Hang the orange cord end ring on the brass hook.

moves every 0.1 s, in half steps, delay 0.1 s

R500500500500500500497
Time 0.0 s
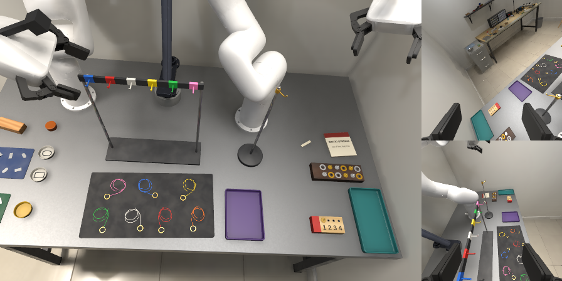C559 R446607350584554507502509400089e385587451 L591593360467550420424536554089e519600442

R499510491
R500526480498502499491
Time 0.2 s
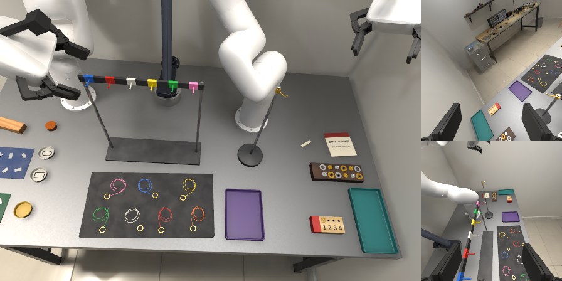C559 R446607350584554507502509400089e385587451 L591593360467550420424536554089e519600442

R500546465
R501560452499502497488
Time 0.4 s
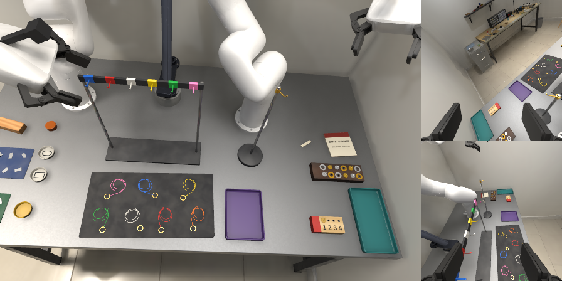C559 R446611348584554506501509400082e386587450 L591593360467550420424536554089e519600442

R501574442499504497500
R500582437497504497490
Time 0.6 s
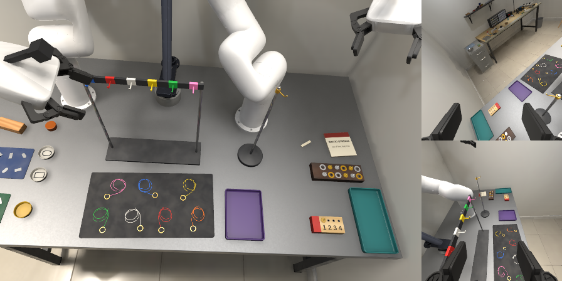C559 R446616343585553505501509400076e386585446 L591593360467550420424536554089e519600442

R502584434495506496500
R502588434497506497489
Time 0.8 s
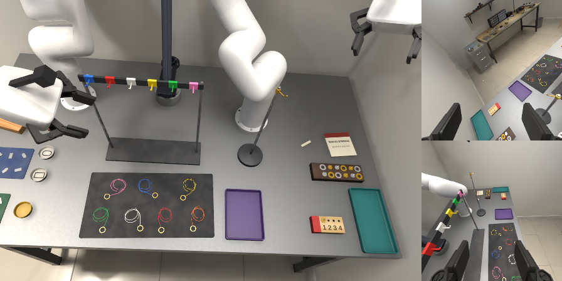C559 R446626335585552503499508400067e387584441 L591593360467550420424536554089e519600442

R510586439496506498500
R519588441496504498490
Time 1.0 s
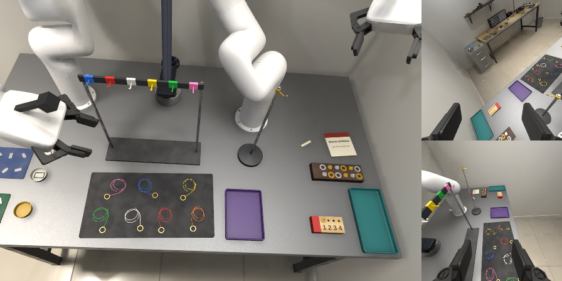C559 R446635328586551501498507400060e388582434 L591593360468550420424537554089e519600442

R533586449496504498500
R539586454497506497492
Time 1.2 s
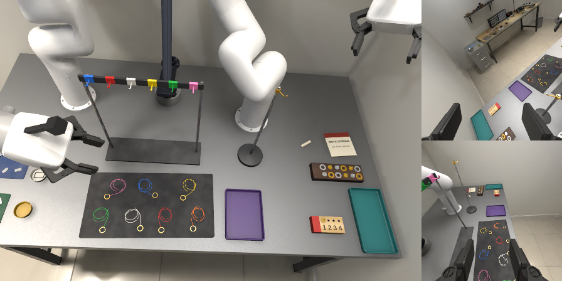C559 R448644322586550500497506400054e389582426 L591593360468550420424537554089e519600442

R551584461497506497500
R559584468496506498493
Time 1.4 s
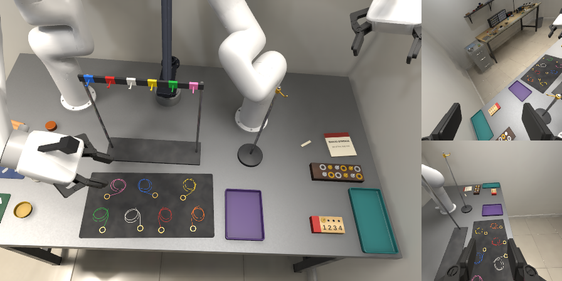C559 R453653318587549498495505400048e391582419 L591593360468550420424537554089e519600442

R569578475496504498500
R574576479496504498494
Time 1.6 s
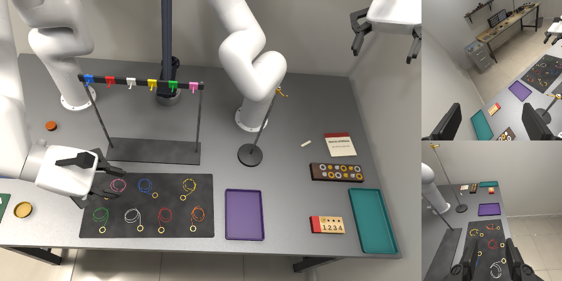C559 R457660315587549497494504400045e394583412 L591593360468550420424537554089e519600442

R577572482497504497500
R581572484497504497494
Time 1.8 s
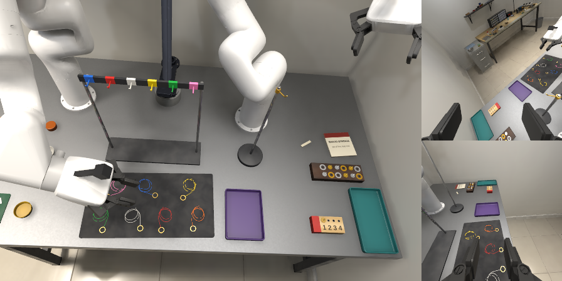C559 R466670312587548495493503400039e397584406 L591593360468550420424537554089e519600442

R579572483496506498500
R578572485496504498493
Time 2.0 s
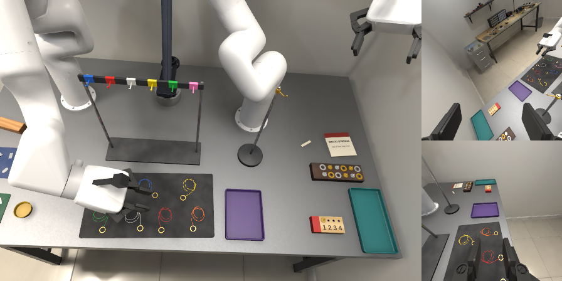C559 R474678311588547494492503400034e400587399 L591593360468550420424537554089e519600442

R578574485496504498500
R573576485496504498495
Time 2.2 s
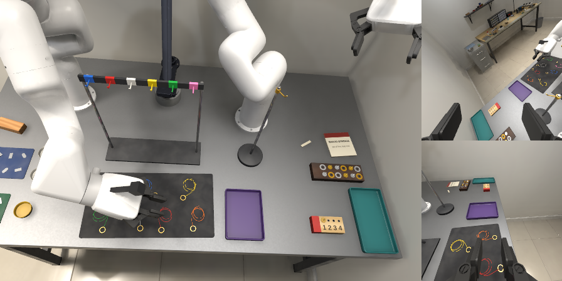C559 R482686309588547493491502400028e404590393 L591593360468550420424537554089e519600442

R575576486497504497500
R571578486
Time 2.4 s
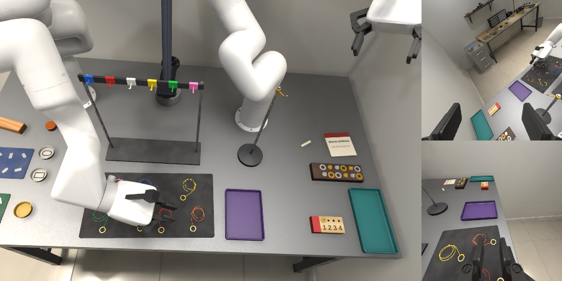C559 R490694308588546492490501400025e408594387 L591593360468550420424537554089e519600442

R561574489498504499500
R549568492
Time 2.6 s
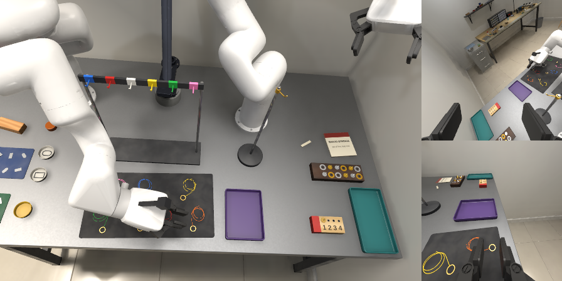C559 R495700306588546491489501401025e412600381 L591593360468550420424537554089e519600442

R532556496
R519540495
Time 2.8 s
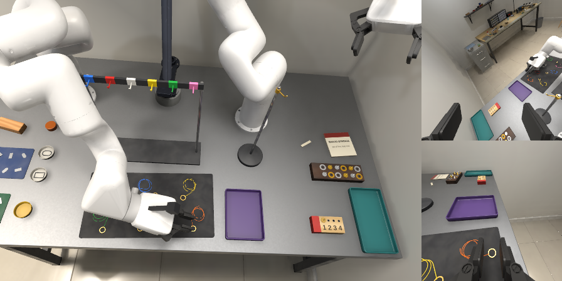C559 R501709305588546490489500401025e416605376 L591593360468550420424537554089e519600442

R513522499
hold
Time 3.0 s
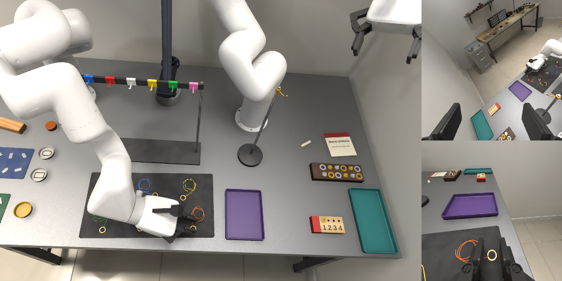C559 R503713305588546490489500401025e418608374 L591593360468550420424537554089e519600442

hold
R500500500
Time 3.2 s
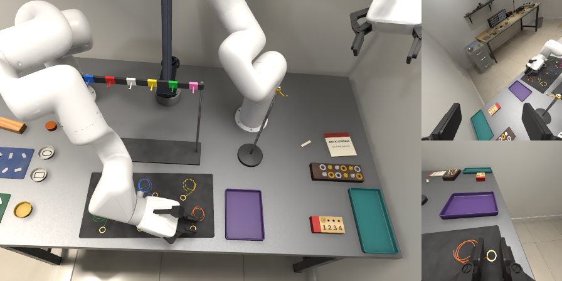C559 R503714305588546490488500401025e418609373 L591593360467550420424537554089e519600442

R499508502
R499516502
R497518501
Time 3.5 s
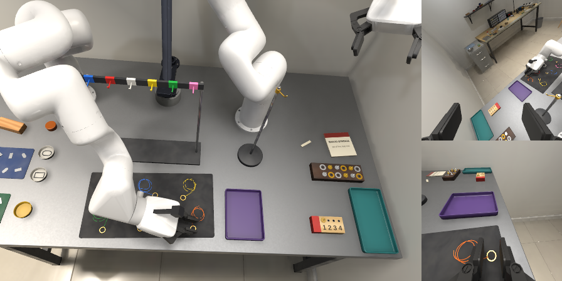C559 R503714305588546490488500401025e418609373 L591593360467550420424536554089e519600442

R499512497
R499508497
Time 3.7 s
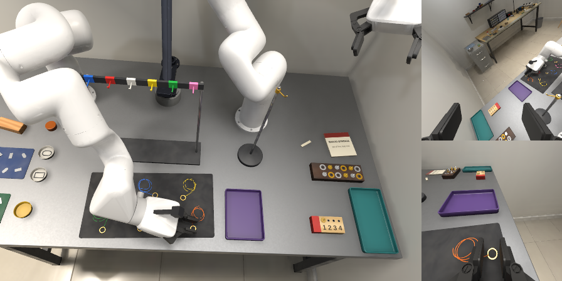C559 R503716306588546490488500401025e418610372 L591593360467550420424536554089e519600442

R500506500
R500504500
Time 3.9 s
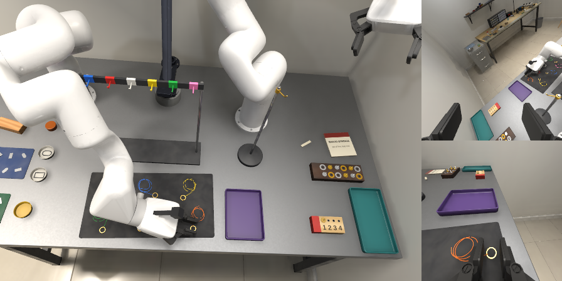C559 R503717305588546490488500401025e419611372 L591593360467550420424536554089e519600442

hold
hold
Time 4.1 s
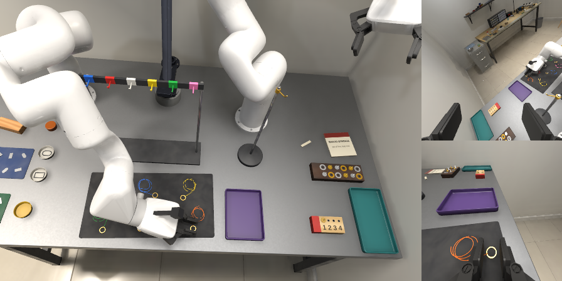C559 R503718305588546490488500401025e419611372 L591593360467550420424536554089e519600442

R500502500
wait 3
R500502500500500500490
R500504500500500500490
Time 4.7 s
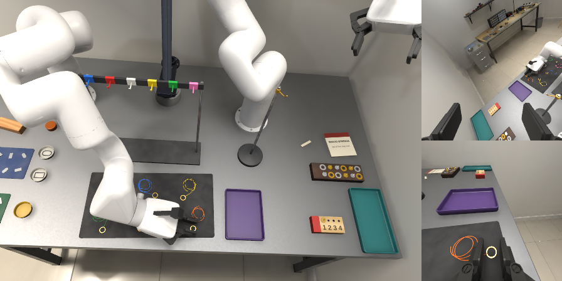C559 R503718305588546490488500401025e419611372 L591593360467550420424536554089e519600442

R500504500500500500490
R500504500500500500490
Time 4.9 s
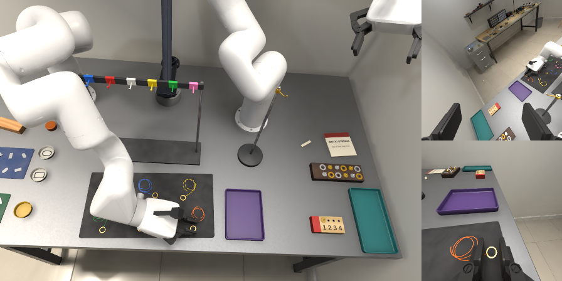C559 R503718305589545490488500401021e419611372 L591593360467550420424536554089e519600442

R500504500500500500493
hold
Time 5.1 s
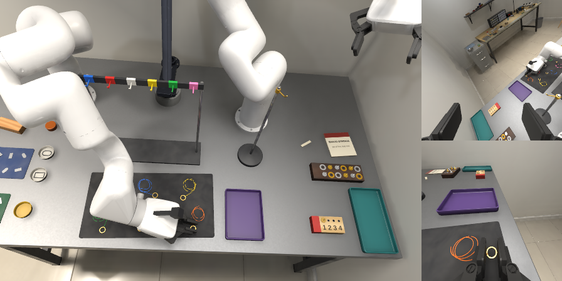C559 R503718305589545490489500401017e419611372 L591593360467550420424536554089e519600442

R500504500500500500492
hold
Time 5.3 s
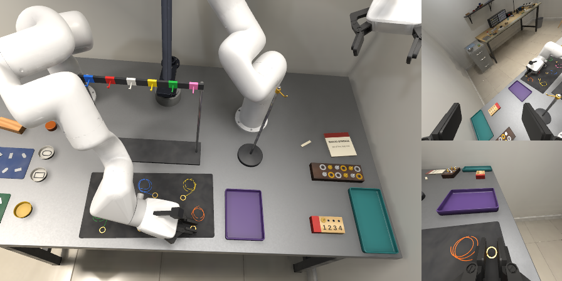C559 R503718305589545490489500401017e418612372 L591593360467550420424536554089e519600442

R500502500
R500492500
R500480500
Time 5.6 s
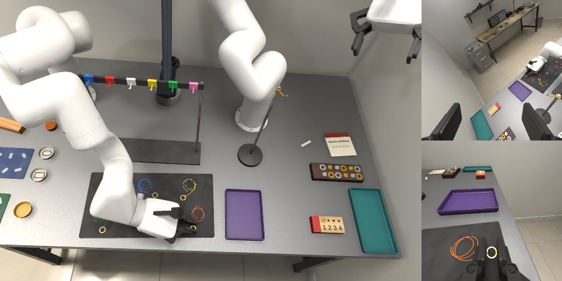C559 R503718305589545490489500401017e418612371 L591593360467550420424536554089e519600442

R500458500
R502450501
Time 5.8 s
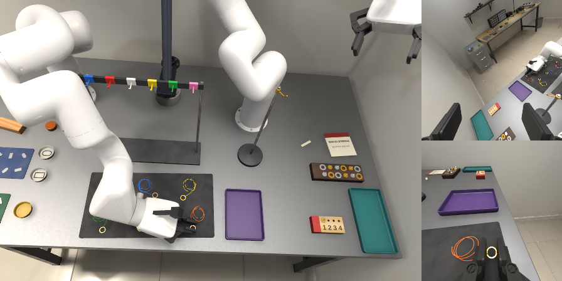C559 R502716305589545490488500401017e418610372 L591593360467550420424536554089e519600442

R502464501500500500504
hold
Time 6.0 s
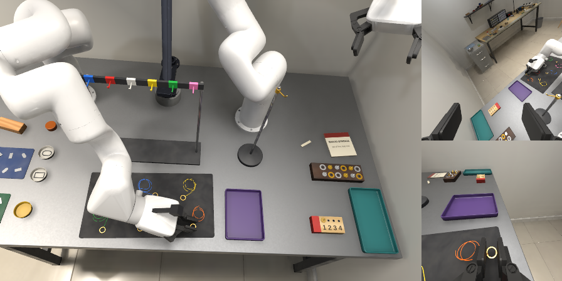C559 R502712305589545490488500401017e417607375 L591593360467550420424536554089e519600442

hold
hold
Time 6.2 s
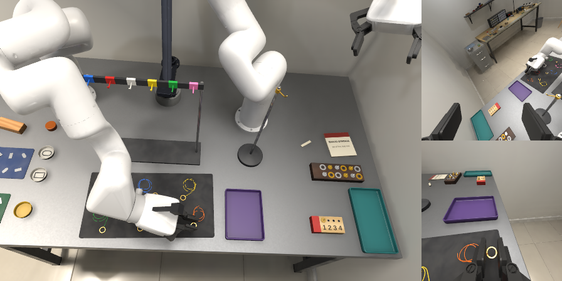C559 R503709306589545490488500401018e417607375 L591593360467550420424536554089e519600442

hold
R498500499500500500492
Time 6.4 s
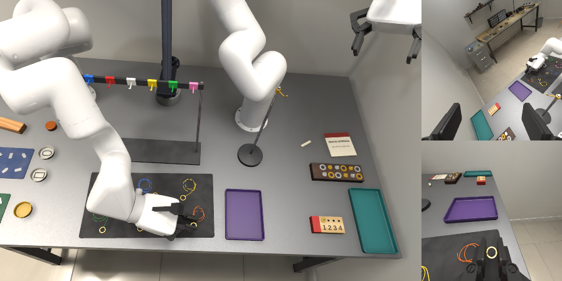C559 R503709305589545490488500401017e417607375 L591593360467550420424536554089e519600442

hold
hold
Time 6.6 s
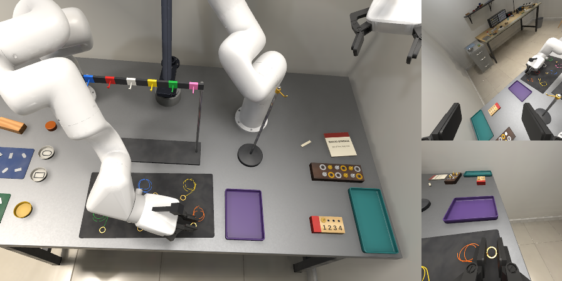C559 R503709305589545490488500401017e417607375 L591593360467550420424536554089e519600442

R504478502500500504500
R506454502502498510500
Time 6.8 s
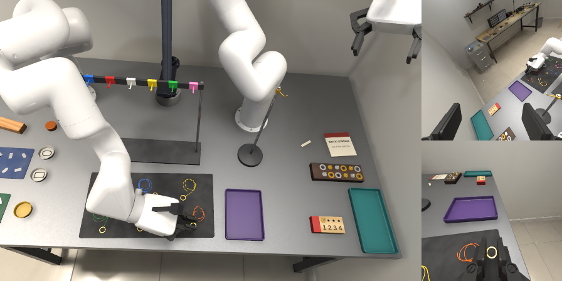C559 R502709305589545490488500401017e417607375 L591593360467550420424536554089e519600442

R511424505503496512500
R508414506506494516500
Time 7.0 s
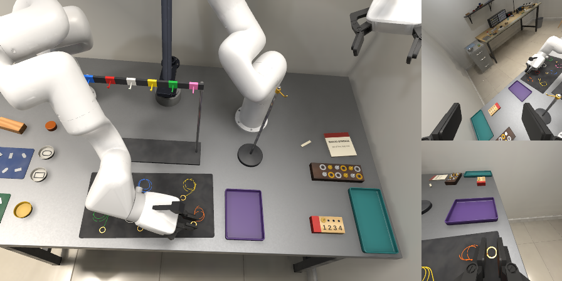C559 R503704306588547490489500401017e416604378 L591593360467550420424536554089e519600442

R510400507506492518500
R512394507505492519500
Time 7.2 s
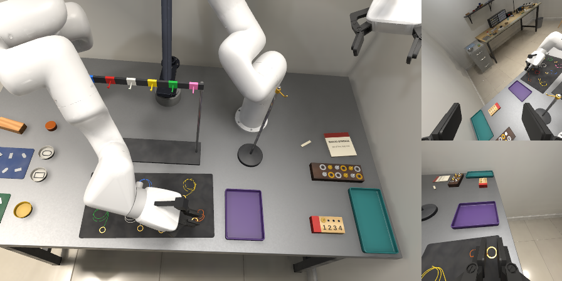C559 R504699306586551492490501401017e415600382 L591593360467550420424536554089e519600442

R512394507507494518500
R512392507507494518500
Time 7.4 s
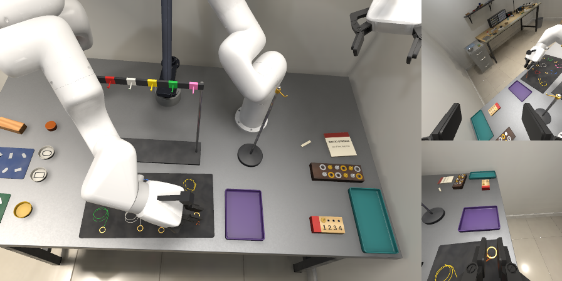C559 R505685307581558496493503400017e414596388 L591593360467550420424536554089e519600442

R512390507506492518500
R514392513506494518500
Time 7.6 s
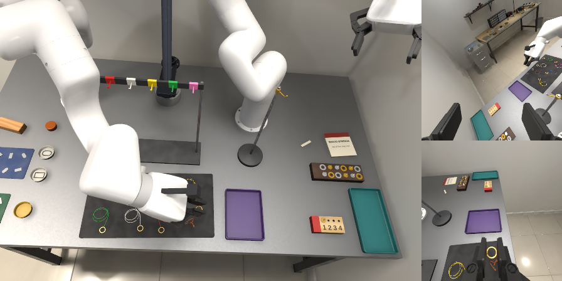C559 R506674308578563499495505400017e413593392 L591593360467550420424536554089e519600442

R522394520507496520500
R530400526507500520500
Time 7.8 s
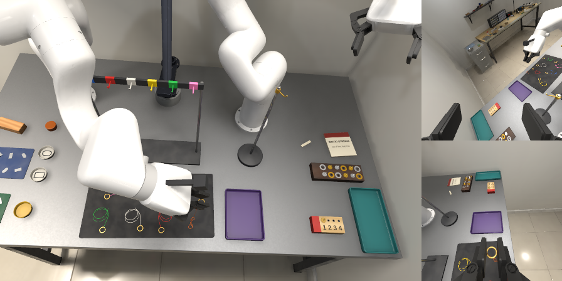C559 R508663309574568502497507400017e412591395 L591593360467550420424536554089e519600442

R540410539507502518500
R550414547508506516500
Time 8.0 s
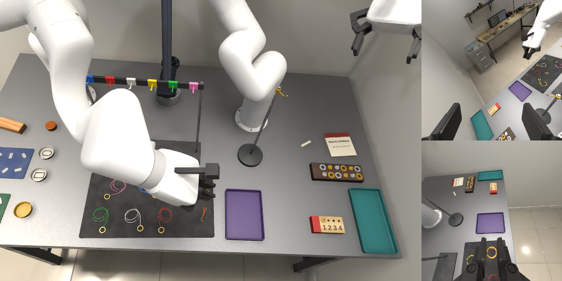C559 R511652311568573504496509400017e412590397 L591593360467550420424536554089e519600442

R557426555506510516500
R563438561506514516500
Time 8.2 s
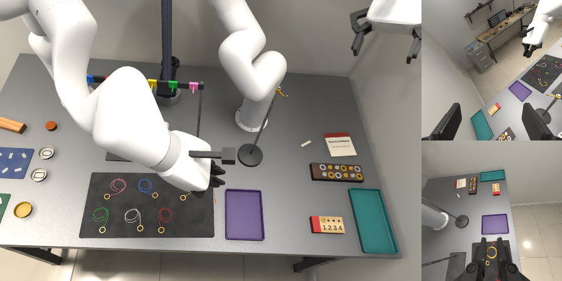C559 R514645315565576505495511401017e413590399 L591593360467550420424536554089e519600442

R567444567505516515500
R569448568503518514500e531506520
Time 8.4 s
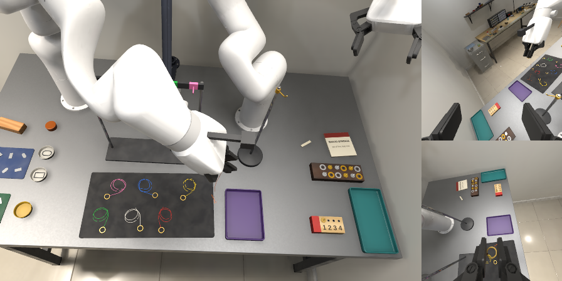C559 R522636323560580504488513402017e415590400 L591593360467550420424536554089e519600442

R570456571503516512500e537510516
R571458573503516512500
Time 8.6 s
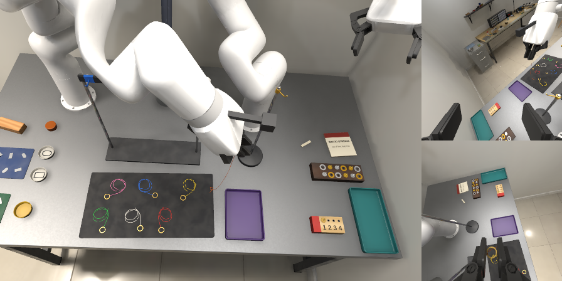C559 R527632328557582502483513402017e418590402 L591593360467550420424536554089e519600442

R570458571503516512500
R571462573504514510500
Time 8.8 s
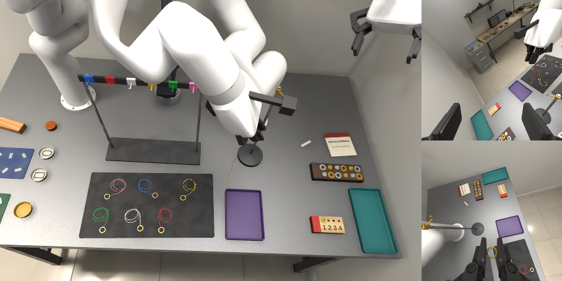C559 R536626337552585499475514404017e422592403 L591593360468550420424536554089e519600442

R562480565503510508500
R550496556
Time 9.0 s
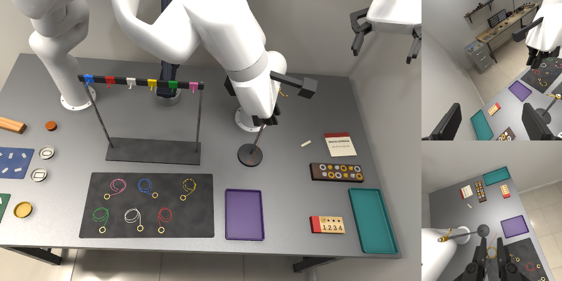C559 R542623343549587498471514405017e427595403 L591593360468550420424537554089e519600442

R535504541499502502500
R521506526
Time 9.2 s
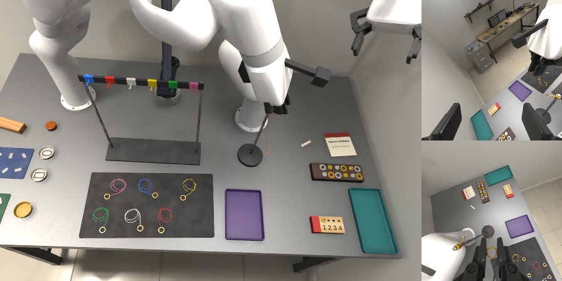C559 R549622351547588497468514407017e432597404 L591593360468550420424537554089e519600442

R512502514
hold
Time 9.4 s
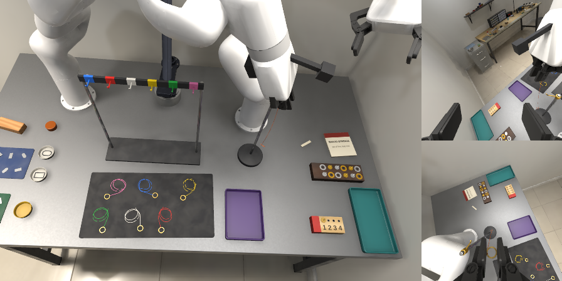C559 R552622354546589497467514407017e433598404 L591593360467550420424537554089e519600442

hold
hold
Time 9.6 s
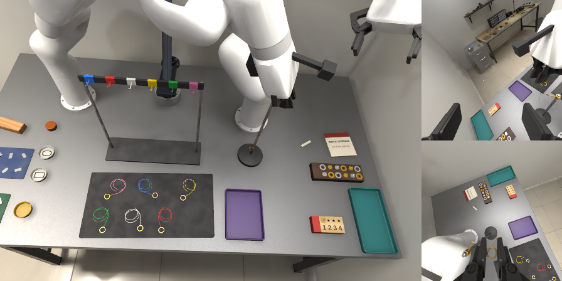C559 R552622354546589497467514407017e433598405 L591593360467550420424537554089e519600442

hold
hold
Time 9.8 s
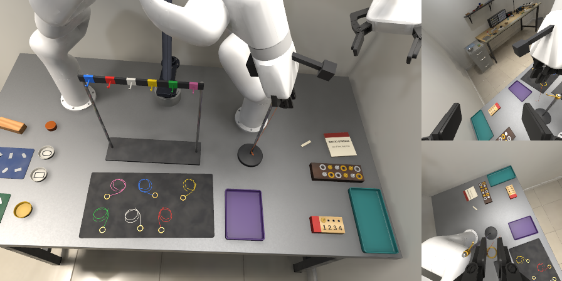C559 R552622354546589497467514407017e433598405 L591593360467550420424536554089e519600442

R507502509
R514504519
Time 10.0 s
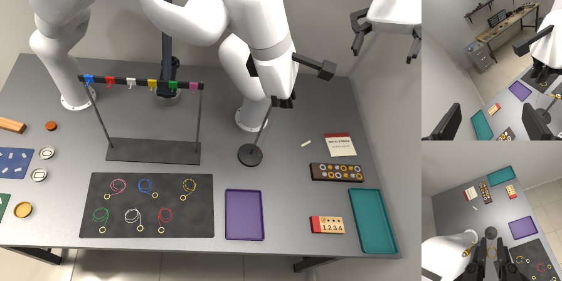C559 R552622354546589497467514407017e433598405 L591593360467550420424536554089e519600442

R521506528
R521504526
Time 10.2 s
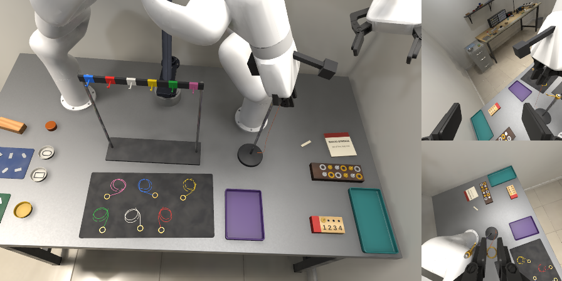C559 R554623356546589497467514407017e434598405 L591593360467550420424536554089e519600442

R521504528501500498500
R518506525
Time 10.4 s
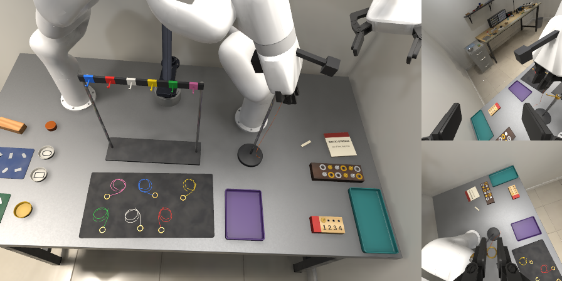C559 R556623359546589497467514407017e435599406 L591593360467550420424536554089e519600442

R510514517
R503518512
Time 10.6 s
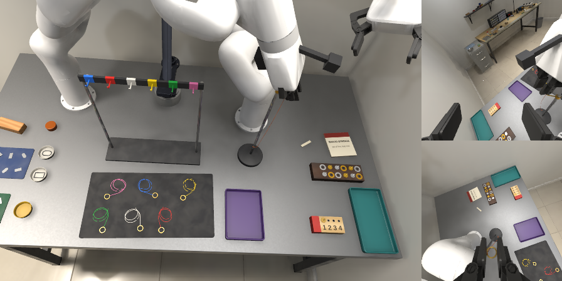C559 R558624362547588497467514407017e435599406 L591593360467550420424536554089e519600442

R499520508
R498514506
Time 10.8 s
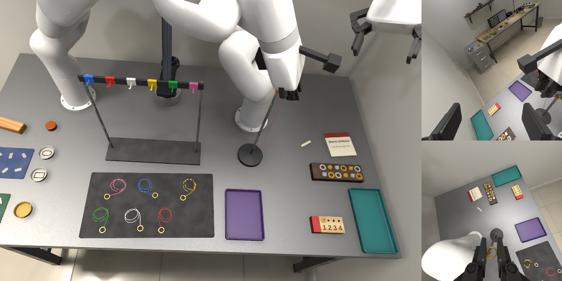C559 R558626363547588497467514407017e435598407 L591593360467550420424536554089e519600442

R497512503
R498510504
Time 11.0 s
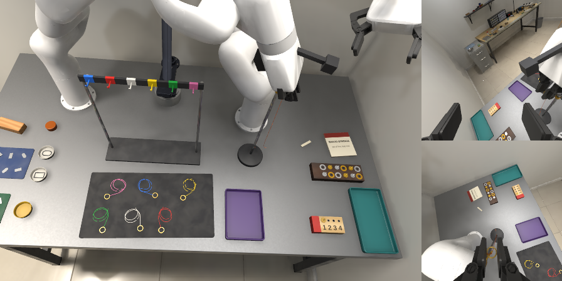C559 R558627363547588497467514407017e434597408 L591593360467550420424536554089e519600442

hold
R500498500
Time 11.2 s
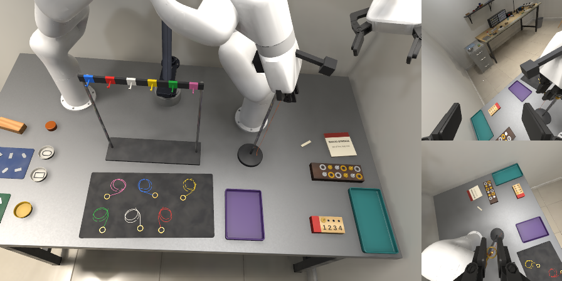C559 R558629364547588497467514407017e433597408 L591593360467550420424536554089e519600442

hold
hold
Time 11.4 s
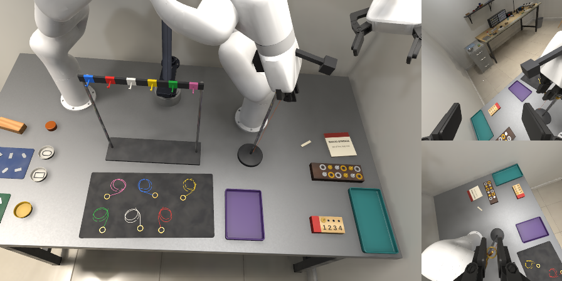C559 R558628364547588497467514407017e433597408 L591593360467550420424536554089e519600442

hold
R498500499500500500510
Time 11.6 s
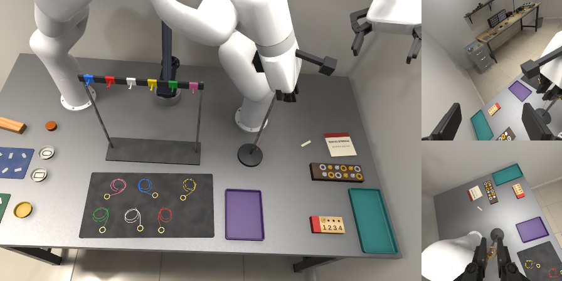C559 R558629364547588497467514407017e433597408 L591593360467550420424536554089e519600442

R500500500500500500509
hold
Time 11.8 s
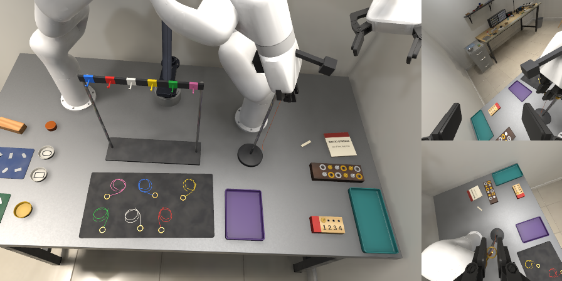C559 R558629364547588497467514407017e433597408 L591593360467550420424536554089e519600442

R500500500
hold
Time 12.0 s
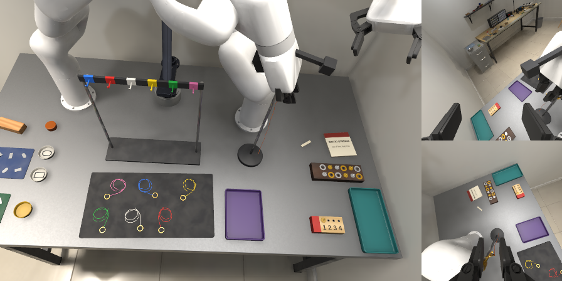C559 R558628364547588497467514407026e433597408 L591593360467550420424536554089e519600442

R498492499
R497484501
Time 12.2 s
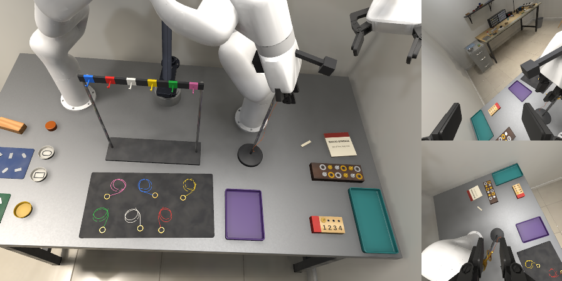C559 R558629364547588497467514407026e433597408 L591593360467550420424536554089e519600442

R491470501
R485456500502500501540
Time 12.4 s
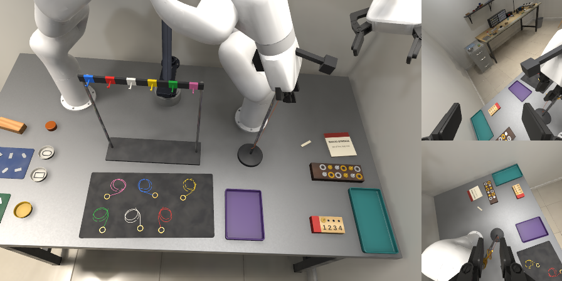C559 R557628364547588497467514407026e433597408 L591593360467550420424536554089e519600442

R480438500500500500540
R478434501500500500540
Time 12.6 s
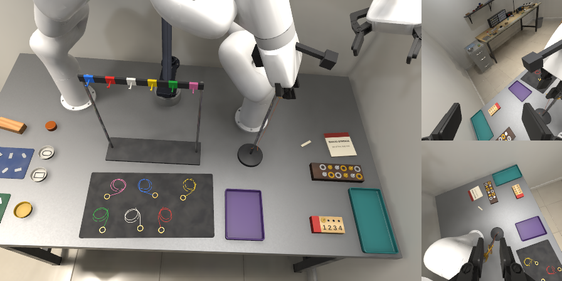C559 R556623364547588497467515407026e433596408 L591593360467550420424536554089e519600442

R479436504500500500540
R481440499500500500540
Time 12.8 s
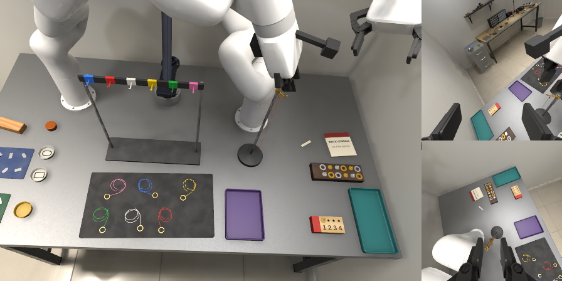C559 R554616364547588497467514407031e432596408 L591593360467550420424536554089e519600442

R487454501501500503540
R489468500501500503540
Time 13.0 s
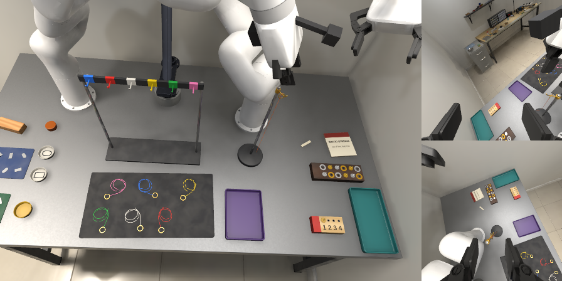C559 R551609364548588497467514407047e433597407 L591593360467550420424536554089e519600442

R494482500500500500533
hold
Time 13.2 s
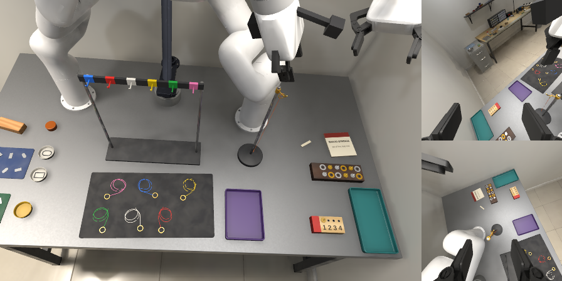C559 R550606364547588497467514407065e435599406 L591593360467550420424536554089e519600442

hold
hold
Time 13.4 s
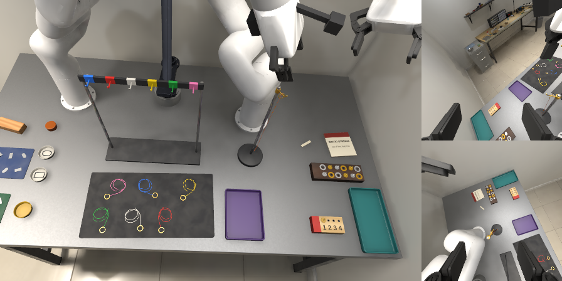C559 R550604364547588497467514407083e435598406 L591593360467550420424537554089e519600442

hold
hold
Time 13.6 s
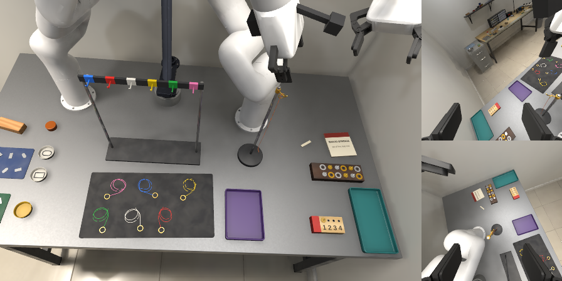C559 R550605364547588497467514407089e435598406 L591593360467550420424536554089e519600442

hold
hold
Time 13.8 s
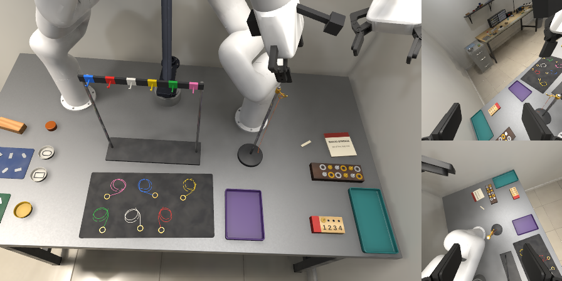C559 R550605364547588497467514407089e435598406 L591593360467550420424536554089e519600442

hold
hold
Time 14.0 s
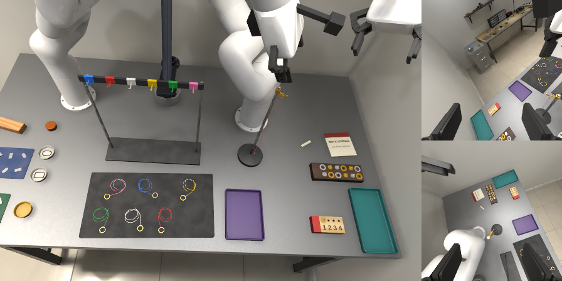C559 R550605364547588497467514407089e435598406 L591593360467550420424536554089e519600442

hold
hold
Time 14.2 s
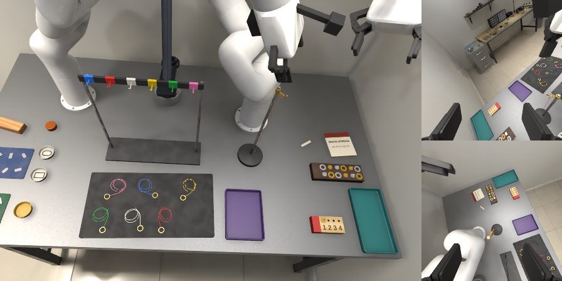C559 R550605364547588497467514407089e435598406 L591593360467550420424536554089e519600442

hold
hold
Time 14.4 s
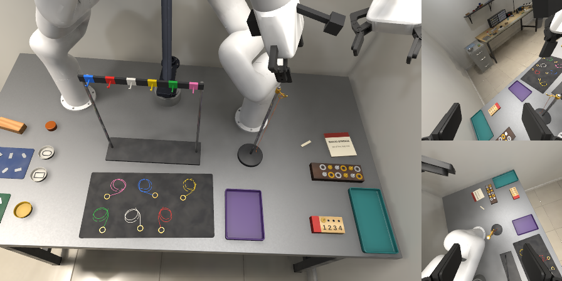C559 R550605364547588497467514407089e435598406 L591593360467550420424536554089e519600442

hold
hold
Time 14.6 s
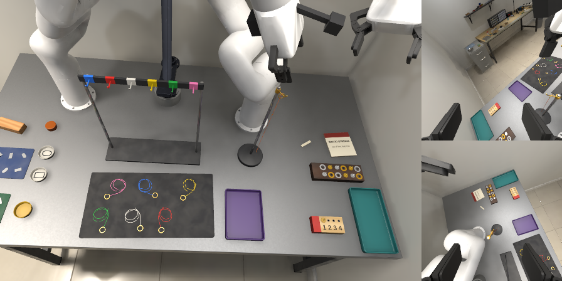C559 R550605364547588497467514407089e435598406 L591593360467550420424536554089e519600442

hold
hold
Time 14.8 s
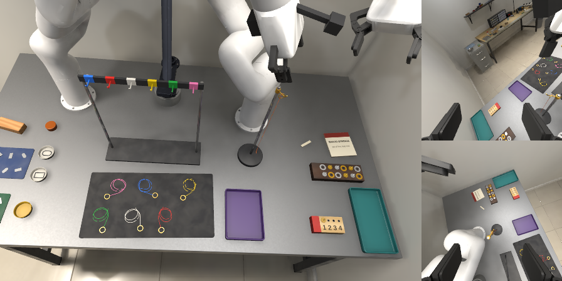C559 R550605364547588497467514407089e435598406 L591593360467550420424536554089e519600442

hold
hold
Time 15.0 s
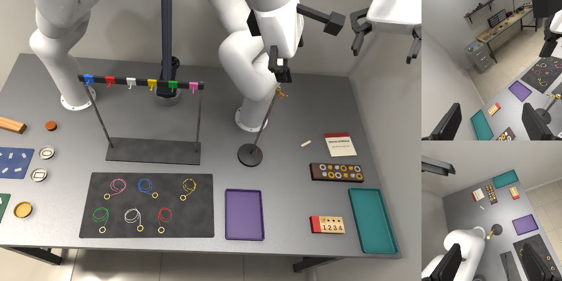C559 R550605364547588497467514407089e435598406 L591593360467550420424536554089e519600442

hold
hold
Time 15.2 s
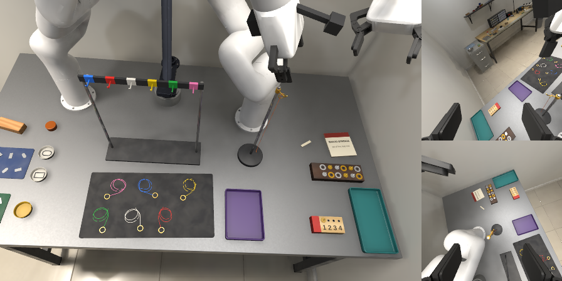C559 R550605364547588497467514407089e435598406 L591593360467550420424536554089e519600442

done
